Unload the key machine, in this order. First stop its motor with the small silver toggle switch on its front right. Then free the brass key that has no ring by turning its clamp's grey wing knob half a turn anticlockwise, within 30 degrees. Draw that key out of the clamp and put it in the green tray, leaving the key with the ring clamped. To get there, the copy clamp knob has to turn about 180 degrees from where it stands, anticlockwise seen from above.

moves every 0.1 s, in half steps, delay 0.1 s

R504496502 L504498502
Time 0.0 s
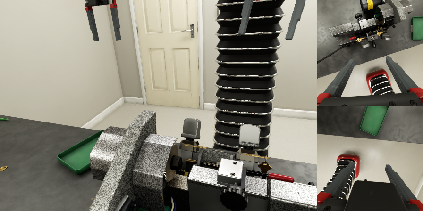C524 R453522446500600500408500539080e477460488 L552520371475595484419488558080e580469428

hold
hold
hold
hold
R502498502
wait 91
R512504485498508502484 L514494497
R520512466496518502468 L527492491
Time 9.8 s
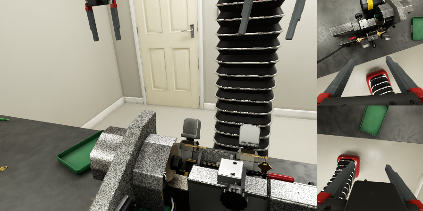C524 R453522446500600500408500539080e477460488 L552520371475595484419488558080e580469428

R534522440494530503500 L546486483
R542530423492540503460 L560484478
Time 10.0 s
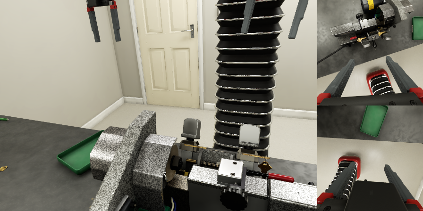C524 R455524443500600499410500544067e478461487 L554519370475595483419489558080e580469427

R547534415490546503472 L568480475
R549536410488548503470 L568480475
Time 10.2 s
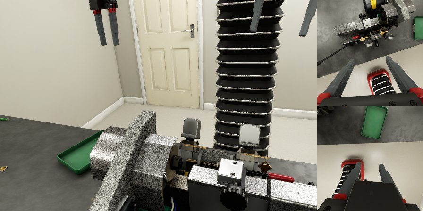C524 R458526436499600498416500554038e480461484 L559518368475595484419489558080e583468426

R551536414486548501500 L556482480
R551536416486548501482 L543486485
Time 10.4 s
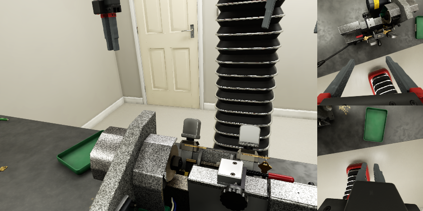C524 R461529429498600495423501564016e482462479 L564517366475595484419488558080e586467424

R554538420486548501500 L525490491
R554536420484548502500 L516494496
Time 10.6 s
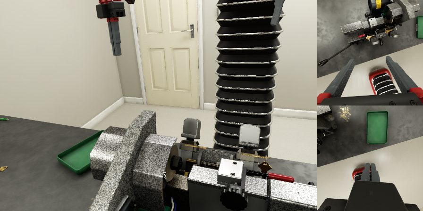C524 R465533423497600492432504573000e485463476 L567516365474595484420488558080e588466422

R556536422482548502500e540594456 Le503498494
R556536424480548500500e540604460 Le500500496
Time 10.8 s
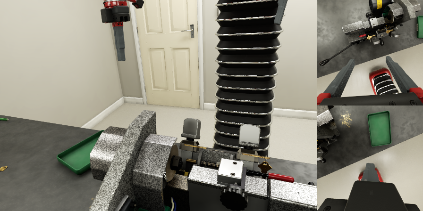C524 R469536416495599489442506581000e488464472 L568515364474595484419488558080e589466422

R555536428480548498500e542606463 Le502500496
R551536430480550498500e554600458
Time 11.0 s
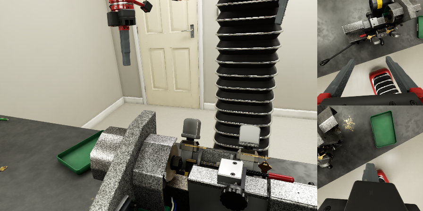C524 R473538410493599486451509587000e491470469 L568515364474595484419488558080e589466422

R550532438480546498500e566594457
R552530440480542498500e580594457
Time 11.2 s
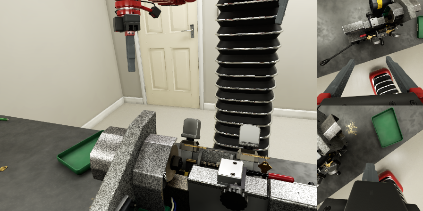C524 R477541405492598482463514592000e495478466 L568515364474595484419488558080e589466422

R554532444479542496500e590592454
R555536446479544496500e598586455
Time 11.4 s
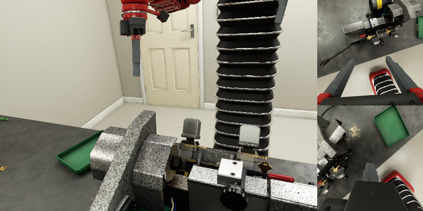C524 R481543399490597477474520594000e500486463 L568515364474595483420488558080e589465422

R557536446477544494500e602582457
R559538447477544494500e610580458
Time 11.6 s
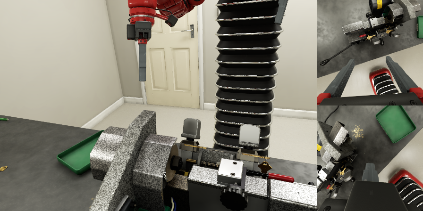C524 R485546395489596473486526596000e508492459 L568515364474595483420488558080e589465422

R559536449475544495500e612578460
R561538453475544493500e609578464
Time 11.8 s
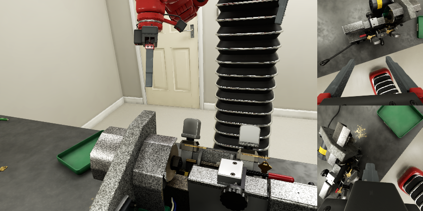C524 R490549390488594468497532595000e516499456 L568515364474595484419488558080e589465422

R562538457475542493500e603580471
R560536457473542493500e593572482
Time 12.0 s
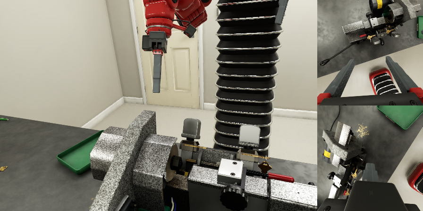C524 R494552386486592463510538592000e525505453 L568515364474595484419488558080e589465422

R556530460473538495500e582558493
R551524464475534495500
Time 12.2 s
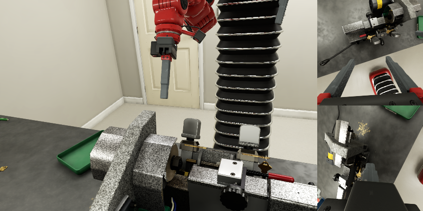C524 R499556383484590459521544588000e532510451 L568515364474595484419488558080e589465422

R542518475481524496500
R525508485488514497500
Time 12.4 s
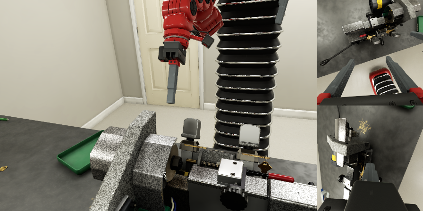C524 R503558380481587455529549582000e538514451 L568515364474595484419488558080e588465422

hold
R504500500 L500498502
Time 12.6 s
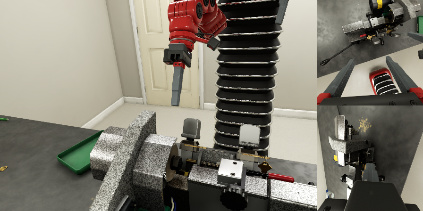C524 R504559379480586453533551579000e542516452 L568515364474595484419488558080e589465422

hold
hold
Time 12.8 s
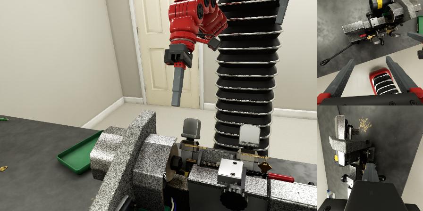C524 R505559379480586453533552579000e542517452 L568515364474595484419488558080e589465422

hold
hold
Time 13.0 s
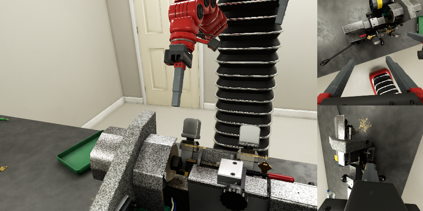C524 R505559379480586452533552579000e543517452 L568515364474595484419488558080e589465422

R502496504 L502496504
R502494504 L503496506
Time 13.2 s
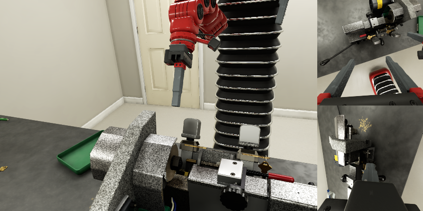C524 R505559379480586452533552579000e543517452 L568515364474595484419488558080e589465422

hold
R502496504
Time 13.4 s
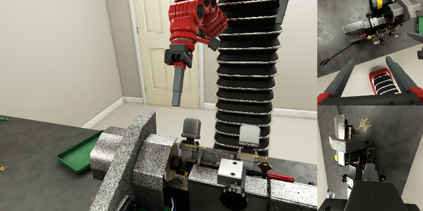C524 R505559379480586452533552579000e543517452 L568515364474595484419488558080e589465422

hold
hold
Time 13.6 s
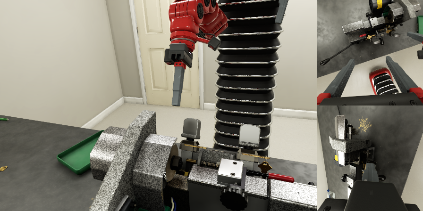C524 R505558379480586452533552579000e543517452 L568515364474595484420488558080e589465423

hold
hold
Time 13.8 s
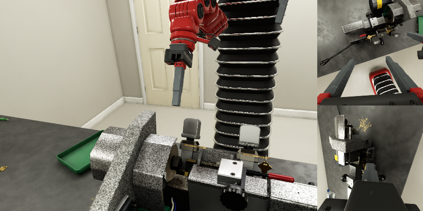C524 R505559379480586452533552579000e543517452 L568515364474595484419488558080e589465423

hold
hold
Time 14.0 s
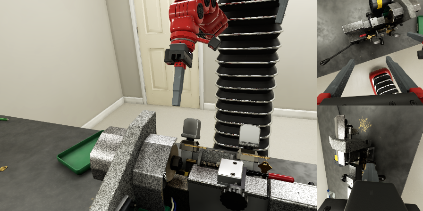C524 R505559379480586452533552579000e543517452 L568515364474595484419488558080e589465422

hold
hold
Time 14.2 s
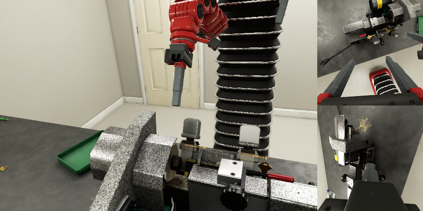C524 R505559379480586452533552579000e543517452 L568515364474595484419488558080e589465423

hold
hold
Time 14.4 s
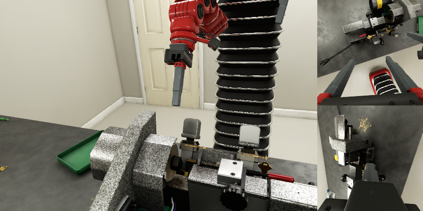C524 R505559379480586452533552579000e543517452 L568515364474595484419488558080e589465423

hold
hold
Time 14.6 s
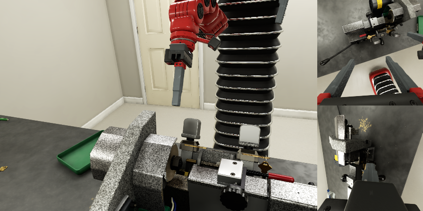C524 R505559379480586452533552579000e543517452 L568515364474595484419488558080e589465423

hold
hold
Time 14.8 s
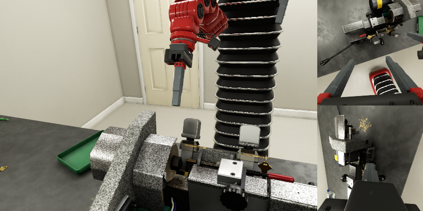C524 R505559379480586452533552579000e543517452 L568515364474595484419488558080e589465423

hold
hold
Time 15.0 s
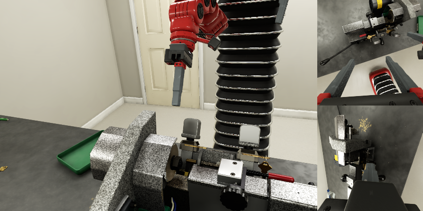C524 R505558379480586452533552579000e543517452 L568515364474595484419488558080e589465423

hold
R495514490
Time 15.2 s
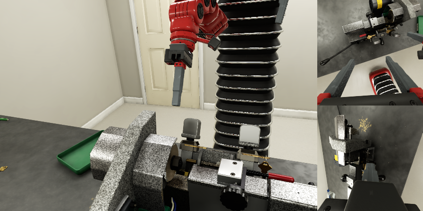C524 R505559379480586452533552579000e543517452 L568515364474595484419488558080e589465423

R490534479
R480562464 L500498502
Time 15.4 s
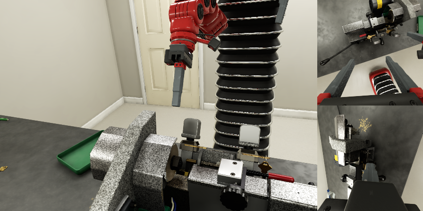C524 R505559378480586452533552579000e543517452 L569515364474595484419488558080e589465423

R475582452
R470590449
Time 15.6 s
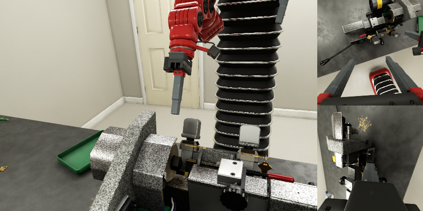C524 R503565375479586453533551579000e539518451 L569515364474595483419488558080e589465423

R473586451
R478572464
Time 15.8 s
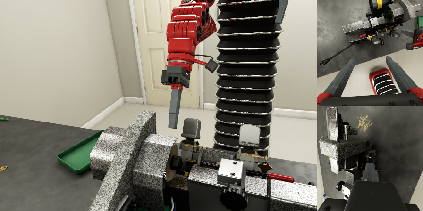C524 R501572371479586454533551580000e534520450 L568515364474595483419488558080e589465422

R481548476
R491534489
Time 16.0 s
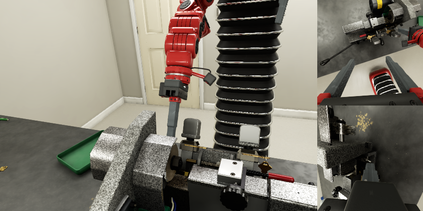C524 R499578367479586453533551579000e528520448 L568515364474595483419488558080e589465423

R494526497
R498520498
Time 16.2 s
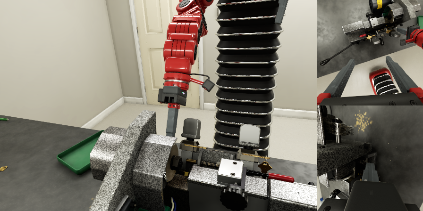C524 R498581366480586453533551579000e526521447 L568515364474595484419488558080e589465423

R500520500
R502514502
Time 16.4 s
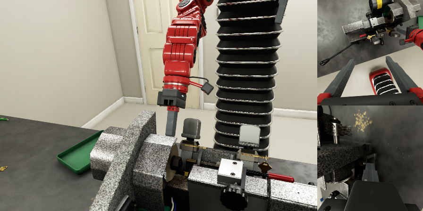C524 R498583366480586453533551579000e525521447 L568515364474595484419488558080e589465423

hold
hold
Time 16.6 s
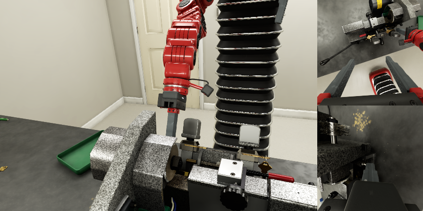C524 R498584366480586453533552579000e525522447 L568515365474595483419488558080e589465423

hold
hold
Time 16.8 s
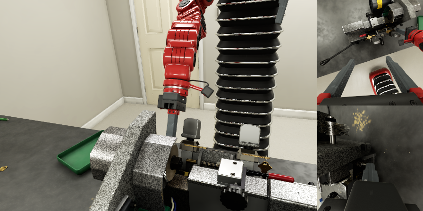C524 R498585366480586453533552579000e525522447 L568515364474595484419488558080e589465422

hold
hold
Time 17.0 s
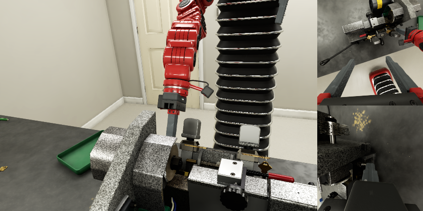C524 R498585366480586452533552579000e525522447 L568515364474595484419488558080e589465422

hold
hold
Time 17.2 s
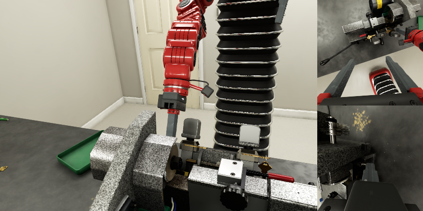C524 R498585366480586452533552579000e525522447 L568515365474595484419488558080e589465423

hold
R505482510500504498500
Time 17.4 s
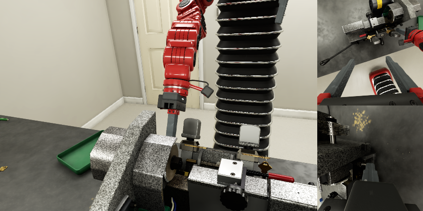C524 R498585366480586452533552579000e525522447 L568515364474595484419488558080e589465422

R510464519498506498516
R516440533497510494500
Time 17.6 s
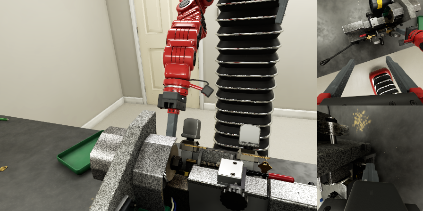C524 R498584366480586453534552579000e525522447 L568515364474595484419488558080e589465422

R521422544497512494532
R524410552497516492500
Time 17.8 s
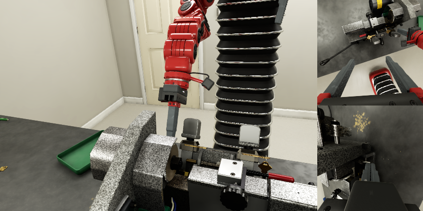C524 R499579369480585452537552577007e528523449 L568515364474595484419488558080e589465422

R526406554497518492527
R531414549497520490500
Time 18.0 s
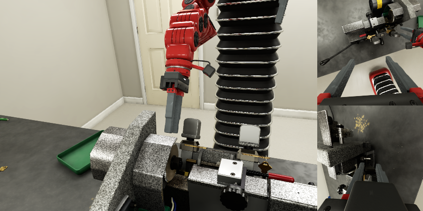C524 R501572373480585452541552575036e533523451 L568515364474595484419488558080e589465422

R540428536499520488500
R558452516499522486500e548470497
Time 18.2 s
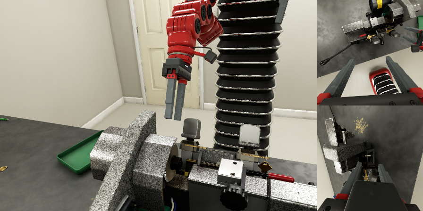C524 R503565376480585451546552572042e539522452 L568515364474595484419488558080e589465422

R570478495499524486500e546480493
R562506477497522490500e527488487
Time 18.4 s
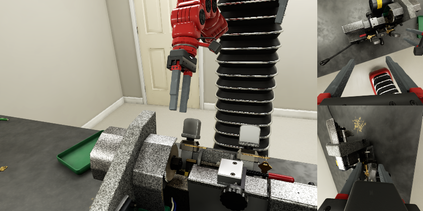C524 R507561378480585452552551569042e543520452 L568515364474595484419488558080e589465422

R547526469497516492500e506504485
R523538471
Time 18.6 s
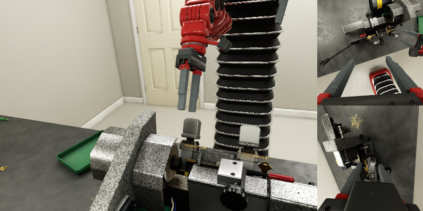C524 R512562376480586453558550565042e547518451 L568515364474595484419488558080e588465422

R505536475
R498534482
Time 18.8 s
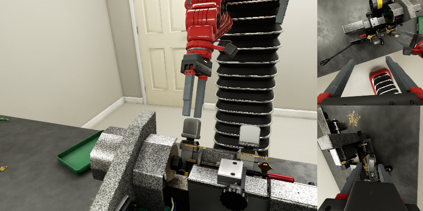C524 R514565373479586453560549563042e547519450 L569515364474595484419488558080e589465422

R496528484
R495516490
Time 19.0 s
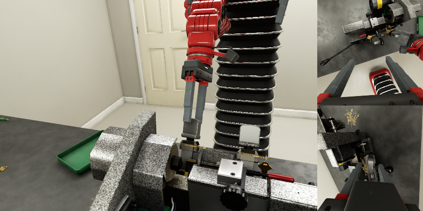C524 R514568371479586453560549563042e545520450 L568515364474595484419488558080e589465422

hold
hold
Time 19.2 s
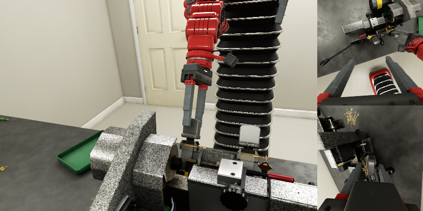C524 R514570370479586453560549563042e544521449 L568515364474595484419488558080e589465422

hold
hold
R500498502500500500460
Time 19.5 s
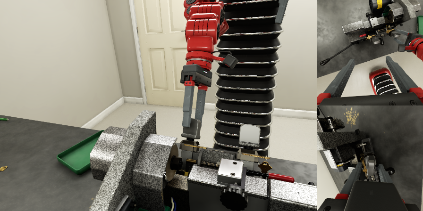C524 R513570370480586452560549563042e543521449 L568515364474595484419488558080e589465422

R500498502500500500460
R500498502500500500460
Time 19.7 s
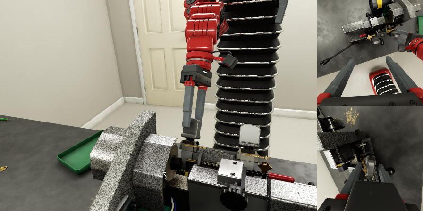C524 R513570370480586453560549563035e543521449 L568515364474595484419488558080e589465422

R500498502500500500472
R500496502
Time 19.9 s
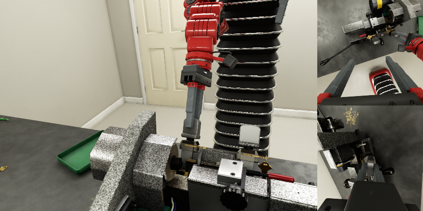C524 R513570370480586453560549563016e543521449 L568515364474595484419488558080e589465422

hold
R500496502503492506500
R500496502506474515500
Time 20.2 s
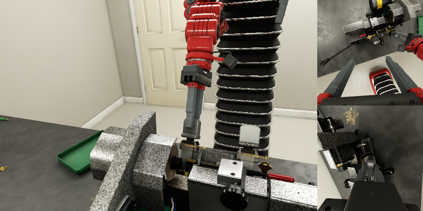C524 R513570370480586453560549563016e543521449 L568515364474595484419488558080e589465422

R500496502511448529500
R500496502517422542500
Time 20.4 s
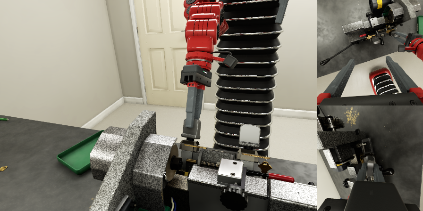C524 R513570370480586453557550566016e543521449 L568515364474595484419488558080e589465422

R500496502522402554500
R500496500527388564500
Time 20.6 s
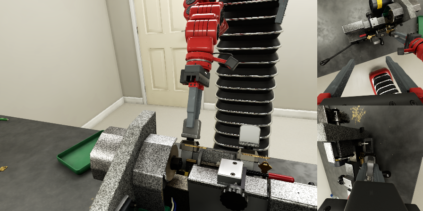C524 R513570370480586453539552576016e543521450 L568515364474595484419488558080e589465422

R500496500529378567500e490492501
R500496500530374569500
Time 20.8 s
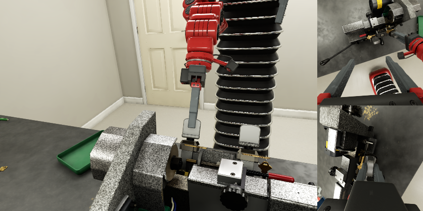C524 R513570370480586453507550587016e542520450 L568515364474595484419488558080e589465422

R500496500530374569500e491498495
R502496500530374569500
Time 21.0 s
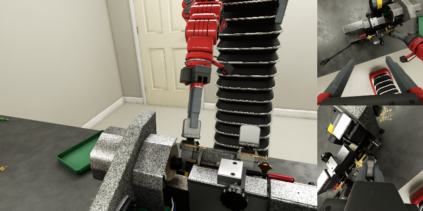C524 R513570370480586453469540586016e542519450 L568515364474595484419488558080e589465422

R502496502530372569500e498502498
R502496502530372571500
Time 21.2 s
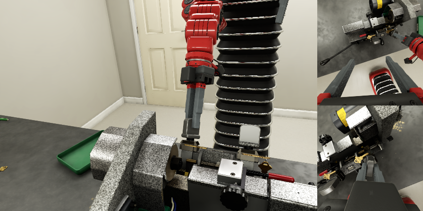C524 R513570370480586453436524572016e542519450 L568515364474595484419488558080e589465422

R502496502530372571500e502504498
R502496502530372571500
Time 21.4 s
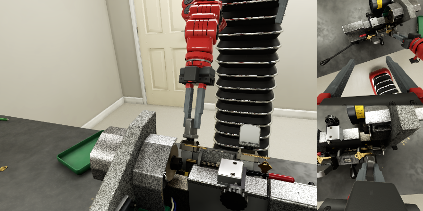C524 R513570370480586453412505547016e542519450 L568515364474595484419488558080e589465422

R502496502530374569500e496500498
R502496502527378567500
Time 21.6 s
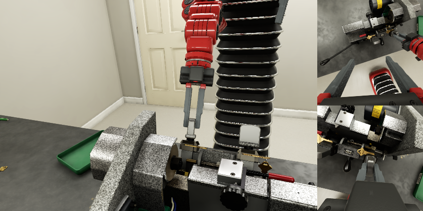C524 R513570370480586453402485514016e542520450 L568515364474595484419488558080e589465422

R502496502527388564500e500502496
R502496502524400556500
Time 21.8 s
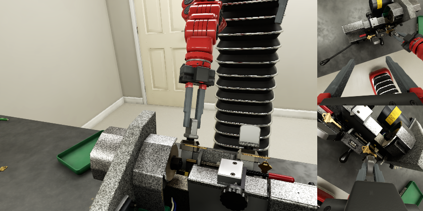C524 R513570370480586452408467479016e542519450 L568515364474595484419488558080e589465422

R502496502519424542500
R502496502511454527500
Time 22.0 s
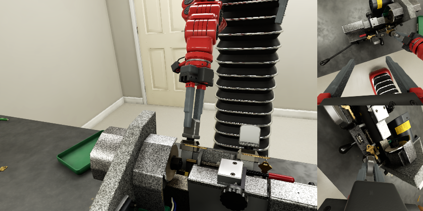C524 R513570370480586452424456452016e542519450 L568515364474595484419488558080e589465422

hold
hold
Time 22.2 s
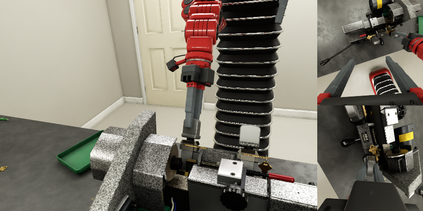C524 R513570370480586453438451438016e542519450 L568515364474595484419488558080e589465422

hold
hold
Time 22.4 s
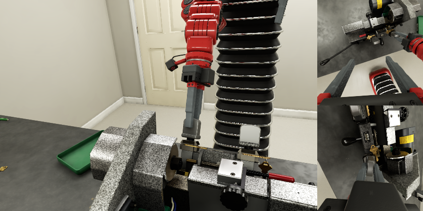C524 R513570370480586453441451436016e542519450 L568515364474595484419488558080e589465422

R502496502500500500524
hold
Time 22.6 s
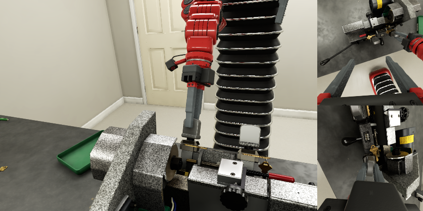C524 R513570370480586453441451436016e542519450 L568515364474595484419488558080e589465422

hold
hold
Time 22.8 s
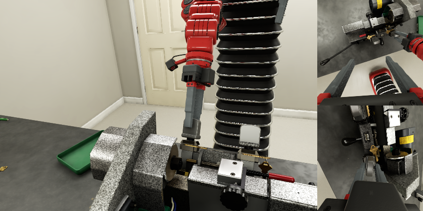C524 R513570370480586453441451436030e542519450 L568515364474595484419488558080e589465422

R500496504
R505482512
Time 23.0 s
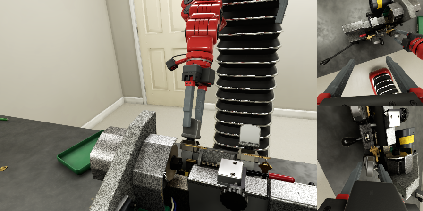C524 R513570370480586453441451436040e542519450 L568515364474595484419488558080e589465422

R510464519e526500497
R522450520501492506500
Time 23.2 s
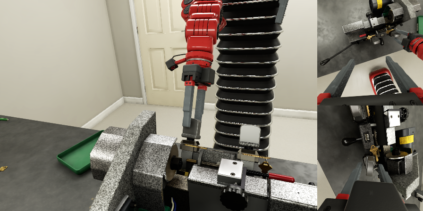C524 R513570370480586453441451436040e542519450 L568515364474595484419488558080e589465422

R533446511505482510500
R542458494508472517500
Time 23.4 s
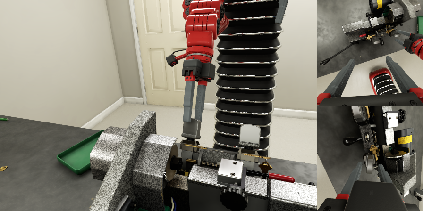C524 R514566372480585452442450436040e545519450 L568515364474595484419488558080e589465422

R542470477510464521500
R536492464508464521500
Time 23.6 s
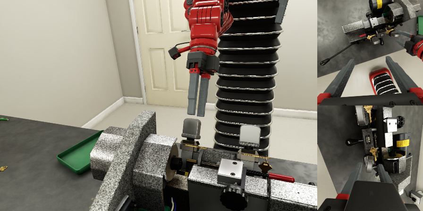C524 R517562372480586452448449431040e548517450 L568515364474595484419488558080e588465422

R528512457508466519500
R511542457505476513500
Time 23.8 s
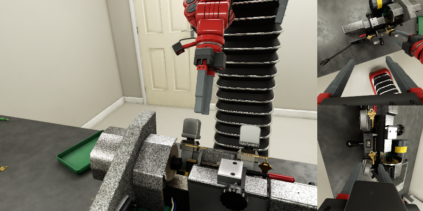C524 R520561369479586453459448425040e548515448 L568515364474595484419488558080e589465422

R495558456
R486562467
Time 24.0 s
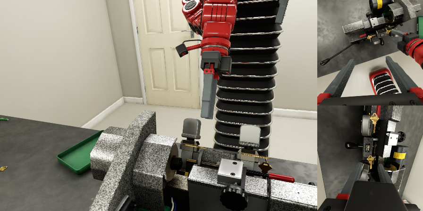C524 R522563365479586453468448421040e545514446 L568515364474595484419488558080e589465422

R483554474
R488544481
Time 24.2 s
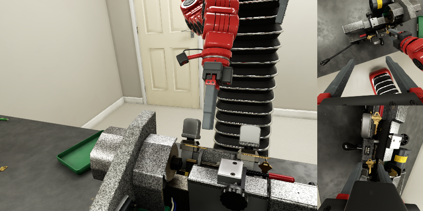C524 R521568361478586453470449420040e541514444 L568515364474595483419488558080e589465422

R490532485
R495522492
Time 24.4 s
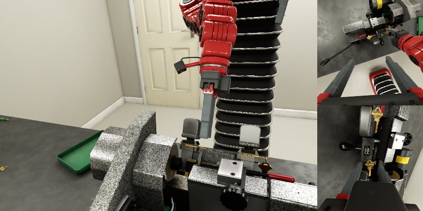C524 R520573360479586453470449420040e539514442 L568515364474595484419488558080e589465423

hold
hold
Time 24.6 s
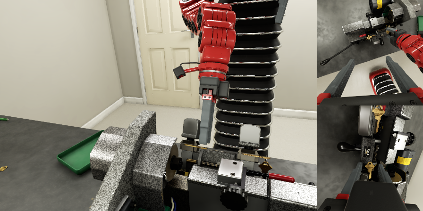C524 R519575359479586453470449420040e537514441 L568515364474595484419488558080e588465423

hold
hold
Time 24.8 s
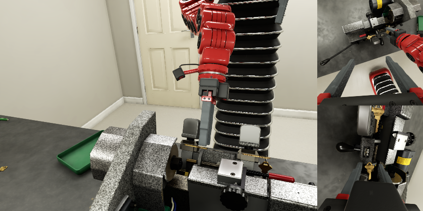C524 R519575358479586453470448420040e537514441 L568515364474595484419488558080e589465423

hold
R498504500
R494508499
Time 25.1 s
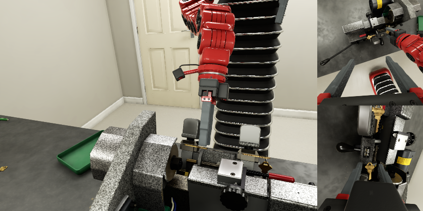C524 R519576358479586453470448420040e537514441 L568515364474595484419488558080e589465422

R494510499500498500500
R494510501
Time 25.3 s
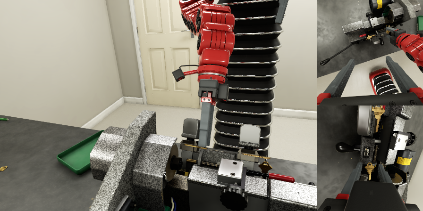C524 R518576358479585452470448420040e536514441 L568515364474595484419488558080e589465422

hold
hold
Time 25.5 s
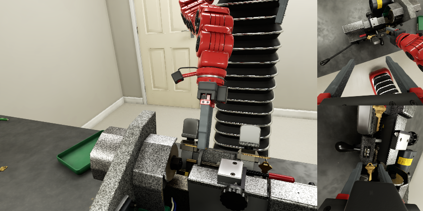C524 R518577358480586453470448420040e535514441 L568515364474595484419488558080e589465422

hold
R500498500500500500496
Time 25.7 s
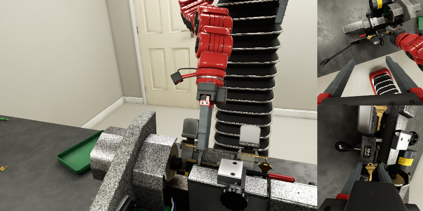C524 R518578358480586453470448420040e535514440 L568515364474595484419488558080e589465422

hold
hold
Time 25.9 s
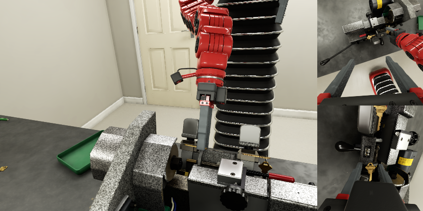C524 R518578358480586453470449420040e535514440 L568515364474595484419488558080e589465422

hold
hold
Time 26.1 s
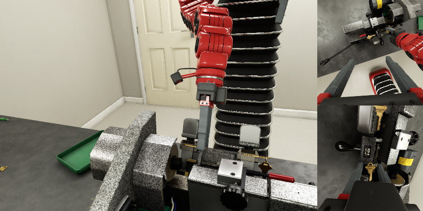C524 R518578358480586453470449419036e535514440 L568515365474595484419488558080e589465422

R502498500498500500464
hold
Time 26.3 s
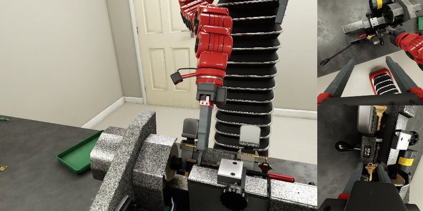C524 R518578358480586453470449419036e535514440 L568515364474595484419488558080e589465422

hold
R500498502
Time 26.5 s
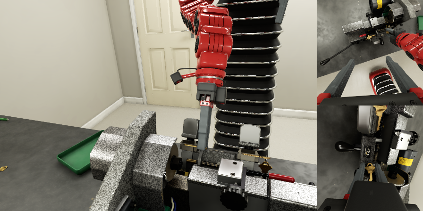C524 R518578358480586453470449420025e535514440 L568515364474595484419488558080e589465422

R502498502
R508496499498500502500
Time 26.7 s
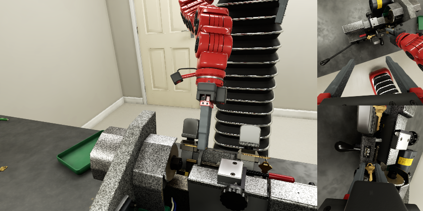C524 R518578358480586452470448420025e535514440 L568515364474595484419488558080e589465422

R515494494496500502500
R523494491
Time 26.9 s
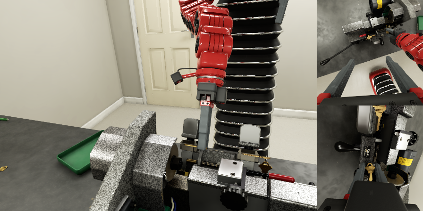C524 R518577357480585452470448420025e535514440 L568515364474595484419488558080e589465422

R527492491494500503500
R527488493494500503500
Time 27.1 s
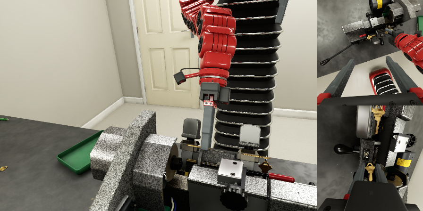C524 R520577356479585451470447420025e537515440 L568515364474595484419488558080e589465422

R528480499494500503500
R524462514
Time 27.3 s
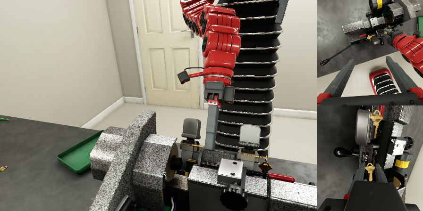C524 R522576356479584450471446421025e538515440 L568515364474595484419488558080e589465422

R521442528500500500500
R516424540502500500500
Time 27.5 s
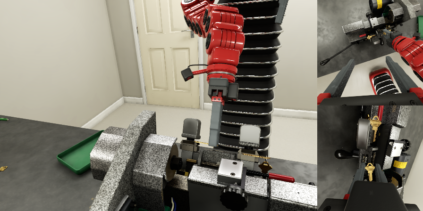C524 R524574356478583449471445422025e541516441 L568515364474595484419488558080e589465422

R515420547504500500500e536482520
R513428545506500499500e534480515
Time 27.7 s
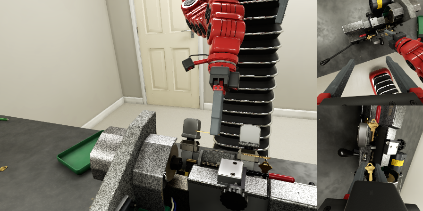C524 R525568359479583449471445422025e544516444 L568515364474595484419488558080e589465422

R512440537e525478507
R509464525e510482499
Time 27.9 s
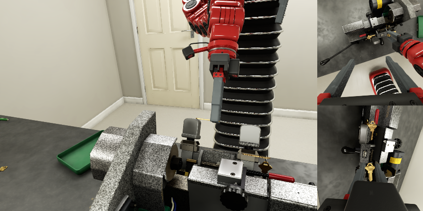C524 R526562363479584450471446421025e547514446 L568515364474595484419488558080e589465422

Re502488498 L500498502
hold
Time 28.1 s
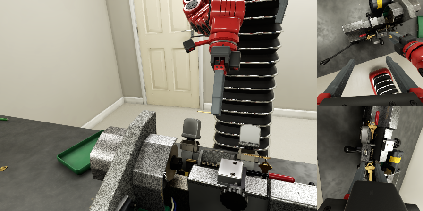C524 R527559364479584451471446421025e549513447 L568515364474595484419488558080e589465422

R500496504
hold
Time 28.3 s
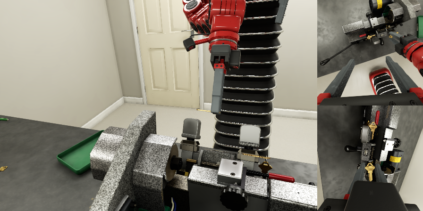C524 R527559365479585451471447420025e549512446 L568515364474595484419488558080e589465422

hold
R485496510498508496500
R468496518497516490500
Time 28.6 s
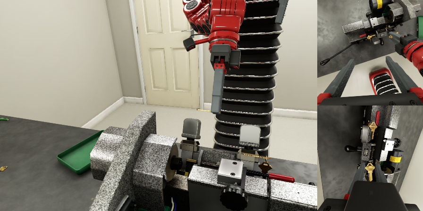C524 R527559365479585451471447421025e549512447 L568515364474595484419488558080e589465422

R444496526494528485500
R429496532492534481500
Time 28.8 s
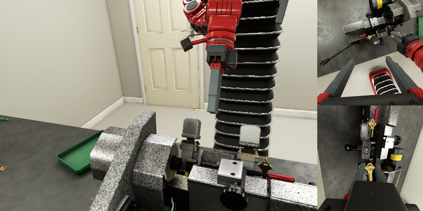C524 R524559366479585451466447422025e549513447 L568515364474595484419488558080e589465422

R419496537489540477500
R416498539489542477500
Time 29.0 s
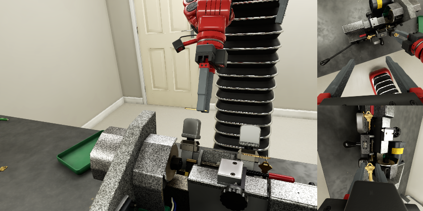C524 R518558368479585451456447428025e547514448 L568515364474595484419488558080e589465422

R416500541491542477500
R416502541491542477500
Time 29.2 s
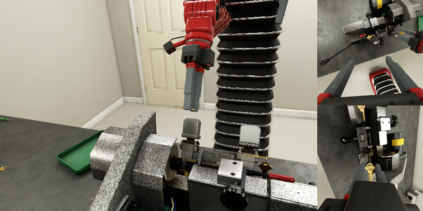C524 R512559371479585451444448435025e545515449 L568515364474595484419488558080e589465422

R416504541491542477500
R416506541491542477500
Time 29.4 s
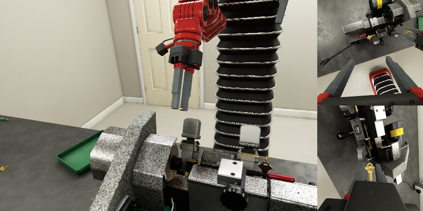C524 R505559375479585451434451443025e541517450 L568515364474595484419488558080e589465422

R416508543492542479500
R416512545492544479500
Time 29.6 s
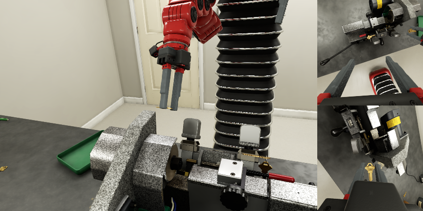C524 R498560377479585452425454452025e538518451 L568515364474595484419488558080e589465422

R417518547492544481500
R421520547492544479500
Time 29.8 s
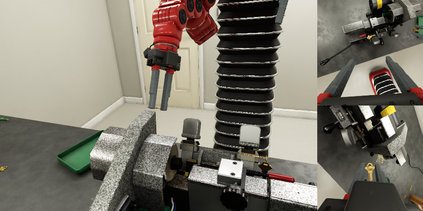C524 R491561381478585452417458463025e534519452 L568515364474595484419488558080e589465422

R421522549492544479500
R421522547492544479500
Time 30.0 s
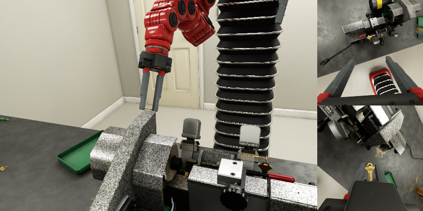C524 R485563384477585453411462474025e530520454 L568515364474595484419488558080e589465422

R421524547492544481500
R422526546492544481500
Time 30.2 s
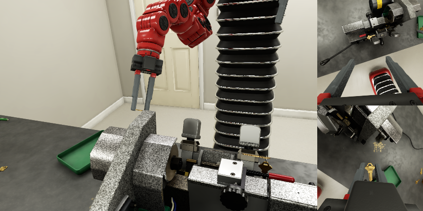C524 R479565388477586454407467486025e526522456 L568515364474595484419488558080e589465422

R424530546490542481500
R424532546490544479500
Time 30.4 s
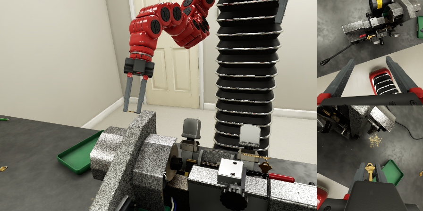C524 R472567391476586455404472498025e522523457 L568515364474595484419488558080e589465422

R426536544490544479500
R426536542490544479500
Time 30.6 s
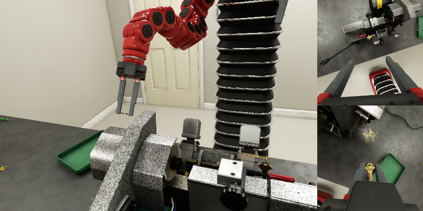C524 R466570395475586455403477510025e518525460 L568515364474595484419488558080e589465422

R428540542490542481500
R428544544488542481500
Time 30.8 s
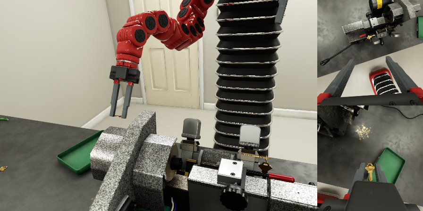C524 R461573398475586456404483522025e513526462 L568515364474595484419488558080e589465422

R426552546488544481500
R424560546488542483500
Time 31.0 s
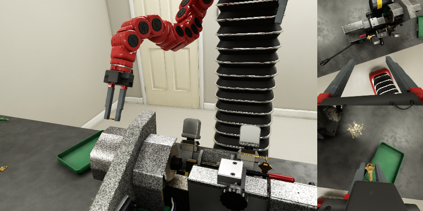C524 R455577401474586457406489534025e509527464 L568515364474595484419488558080e589465422

R426566544490538485500
R432568541493532489500
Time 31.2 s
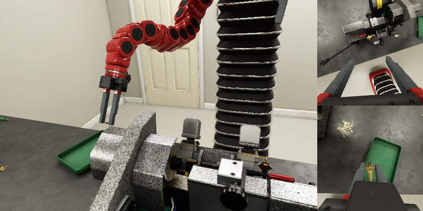C524 R449582405474586457411495544025e504529467 L568515364474595484419488558080e589465422

R445562534495522492500
R462546524
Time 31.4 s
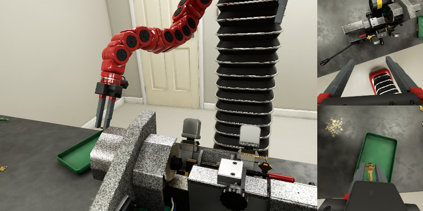C524 R443588408473587458415499552025e499531470 L568515364474595484419488558080e589465422

R479526514
R491510509
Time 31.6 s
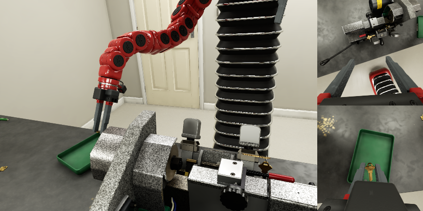C524 R440592410473587458417500555025e496532472 L568515364474595484419489558080e589465422

hold
hold
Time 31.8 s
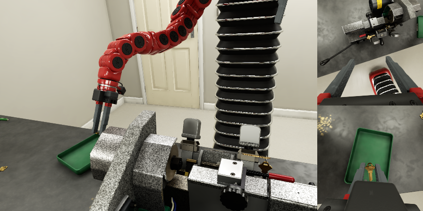C524 R439593410472587458417500555025e495533473 L568515365474595484419488558080e589465422

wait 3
R504496500
R504496498
hold
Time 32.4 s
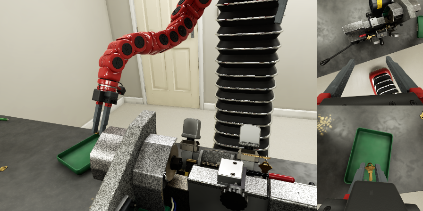C524 R439593410472587458417500555025e495533473 L568515364474595484419488558080e589465422

hold
hold
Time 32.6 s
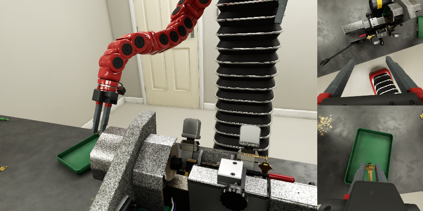C524 R439593410472587458417500555025e495533473 L568515364474595484419488558080e589465422

hold
R502510500
R500524498
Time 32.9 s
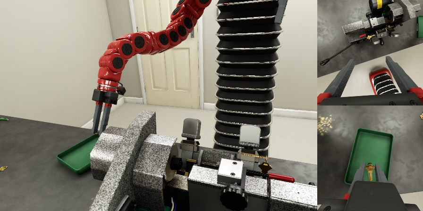C524 R439593410472586458417500555025e495533473 L568515364474595484419488558080e589465422

R500536496
R500540496e478496502
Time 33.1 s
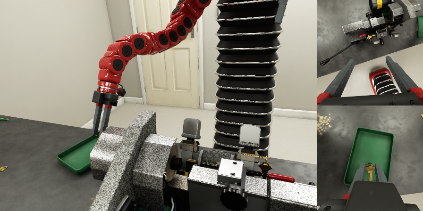C524 R439595409472587458417500555025e494533473 L568515365474595484419488558080e589465422

R500534498e480494502
R500528500
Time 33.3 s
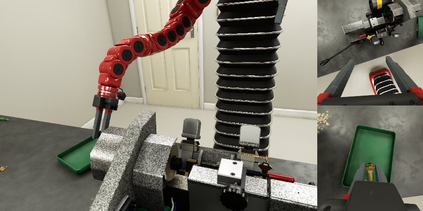C524 R438599409472587458417500555025e493533473 L568515364474595484419488558080e589465422

R500518500
R502516500
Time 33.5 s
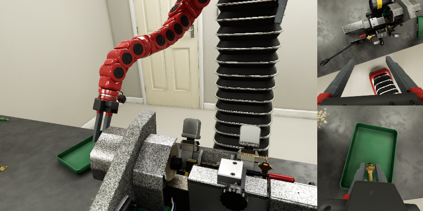C524 R438601409472587458417500555025e492533474 L568515364474595484419488558080e589465422

R502512500
hold
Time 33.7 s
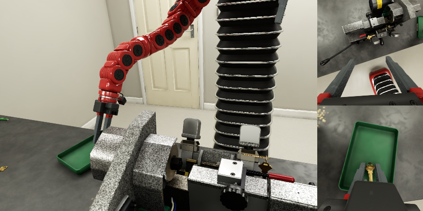C524 R438603409472586458417500555025e491532474 L568515365474595484419488558080e589465422

hold
hold
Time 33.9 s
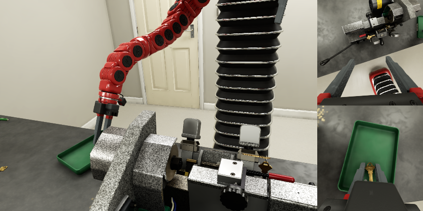C524 R438603409472587458417500555025e491532474 L568515364474595484419488558080e589465422

hold
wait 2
R502496502500500500513
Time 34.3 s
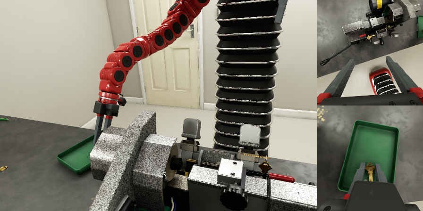C524 R438603409472587458417500555025e490533474 L568515365474595484419488558080e589465422

hold
hold
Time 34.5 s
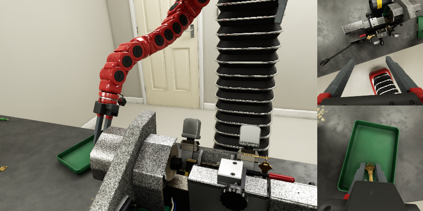C524 R438603409472587458417500555025e490532474 L568515364474595484419488558080e589465422

hold
hold
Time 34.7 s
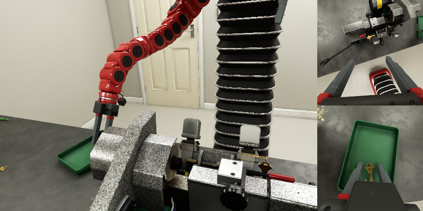C524 R438603409472587458417500555038e490532474 L568515364475595484419488558080e589465422

hold
R504486502
R507468505
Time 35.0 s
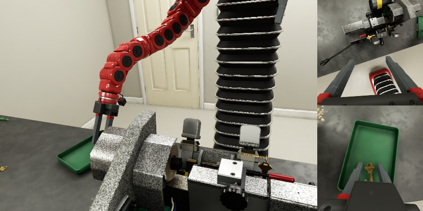C524 R438603409472587458417500555038e490532474 L568515364474595484419488558080e589465422

R511440511500500500514
R516412518
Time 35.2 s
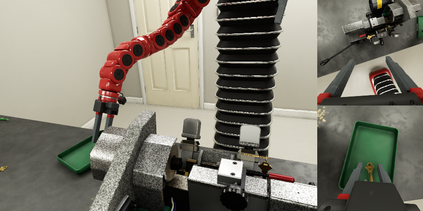C524 R439601409473587458417500555038e491533474 L568515364475595484419488558080e589465422

R519392526500500500530
R523386532
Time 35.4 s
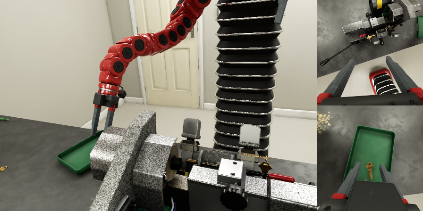C524 R440594410472586458417500555056e494533474 L568515364475595484419488558080e589465422

R521392530500500500512
R519414526
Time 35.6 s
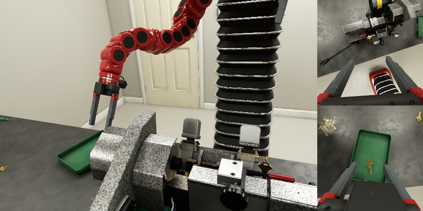C524 R441585413472586458417500555074e498532473 L568515365474595484419488558080e589465422

R512440519
R505464512
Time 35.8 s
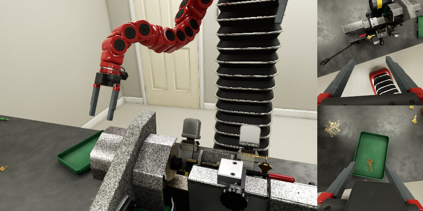C524 R443579415472586457417500555075e501531473 L568515365474595484419488558080e589465422

hold
hold
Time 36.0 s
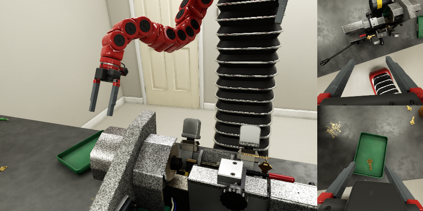C524 R443576416473586458417500555075e502530473 L568515364474595484419488558080e589465422

hold
hold
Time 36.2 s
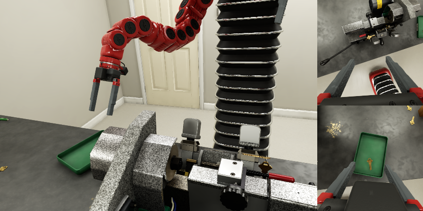C524 R443576416473587458417500555075e502529472 L568515364474595484419488558080e589465422

hold
hold
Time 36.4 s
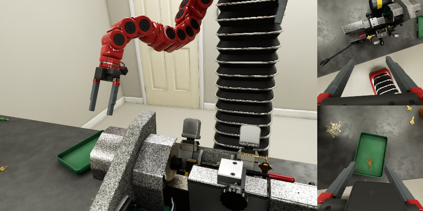C524 R443576416473587458417500555075e501529472 L568515364474595484419488558080e589465422

hold
hold
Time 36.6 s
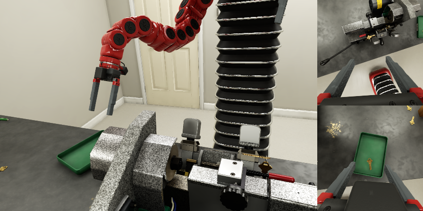C524 R443576416473587458417500555075e501529472 L568515364474595484419488558080e589465422

hold
hold
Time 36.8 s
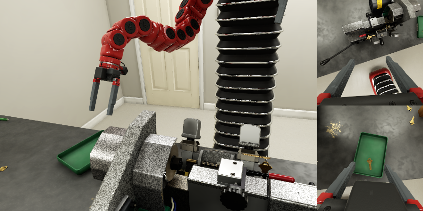C524 R443576416473587458417500555075e501529472 L568515364474595484419488558080e589465422

done
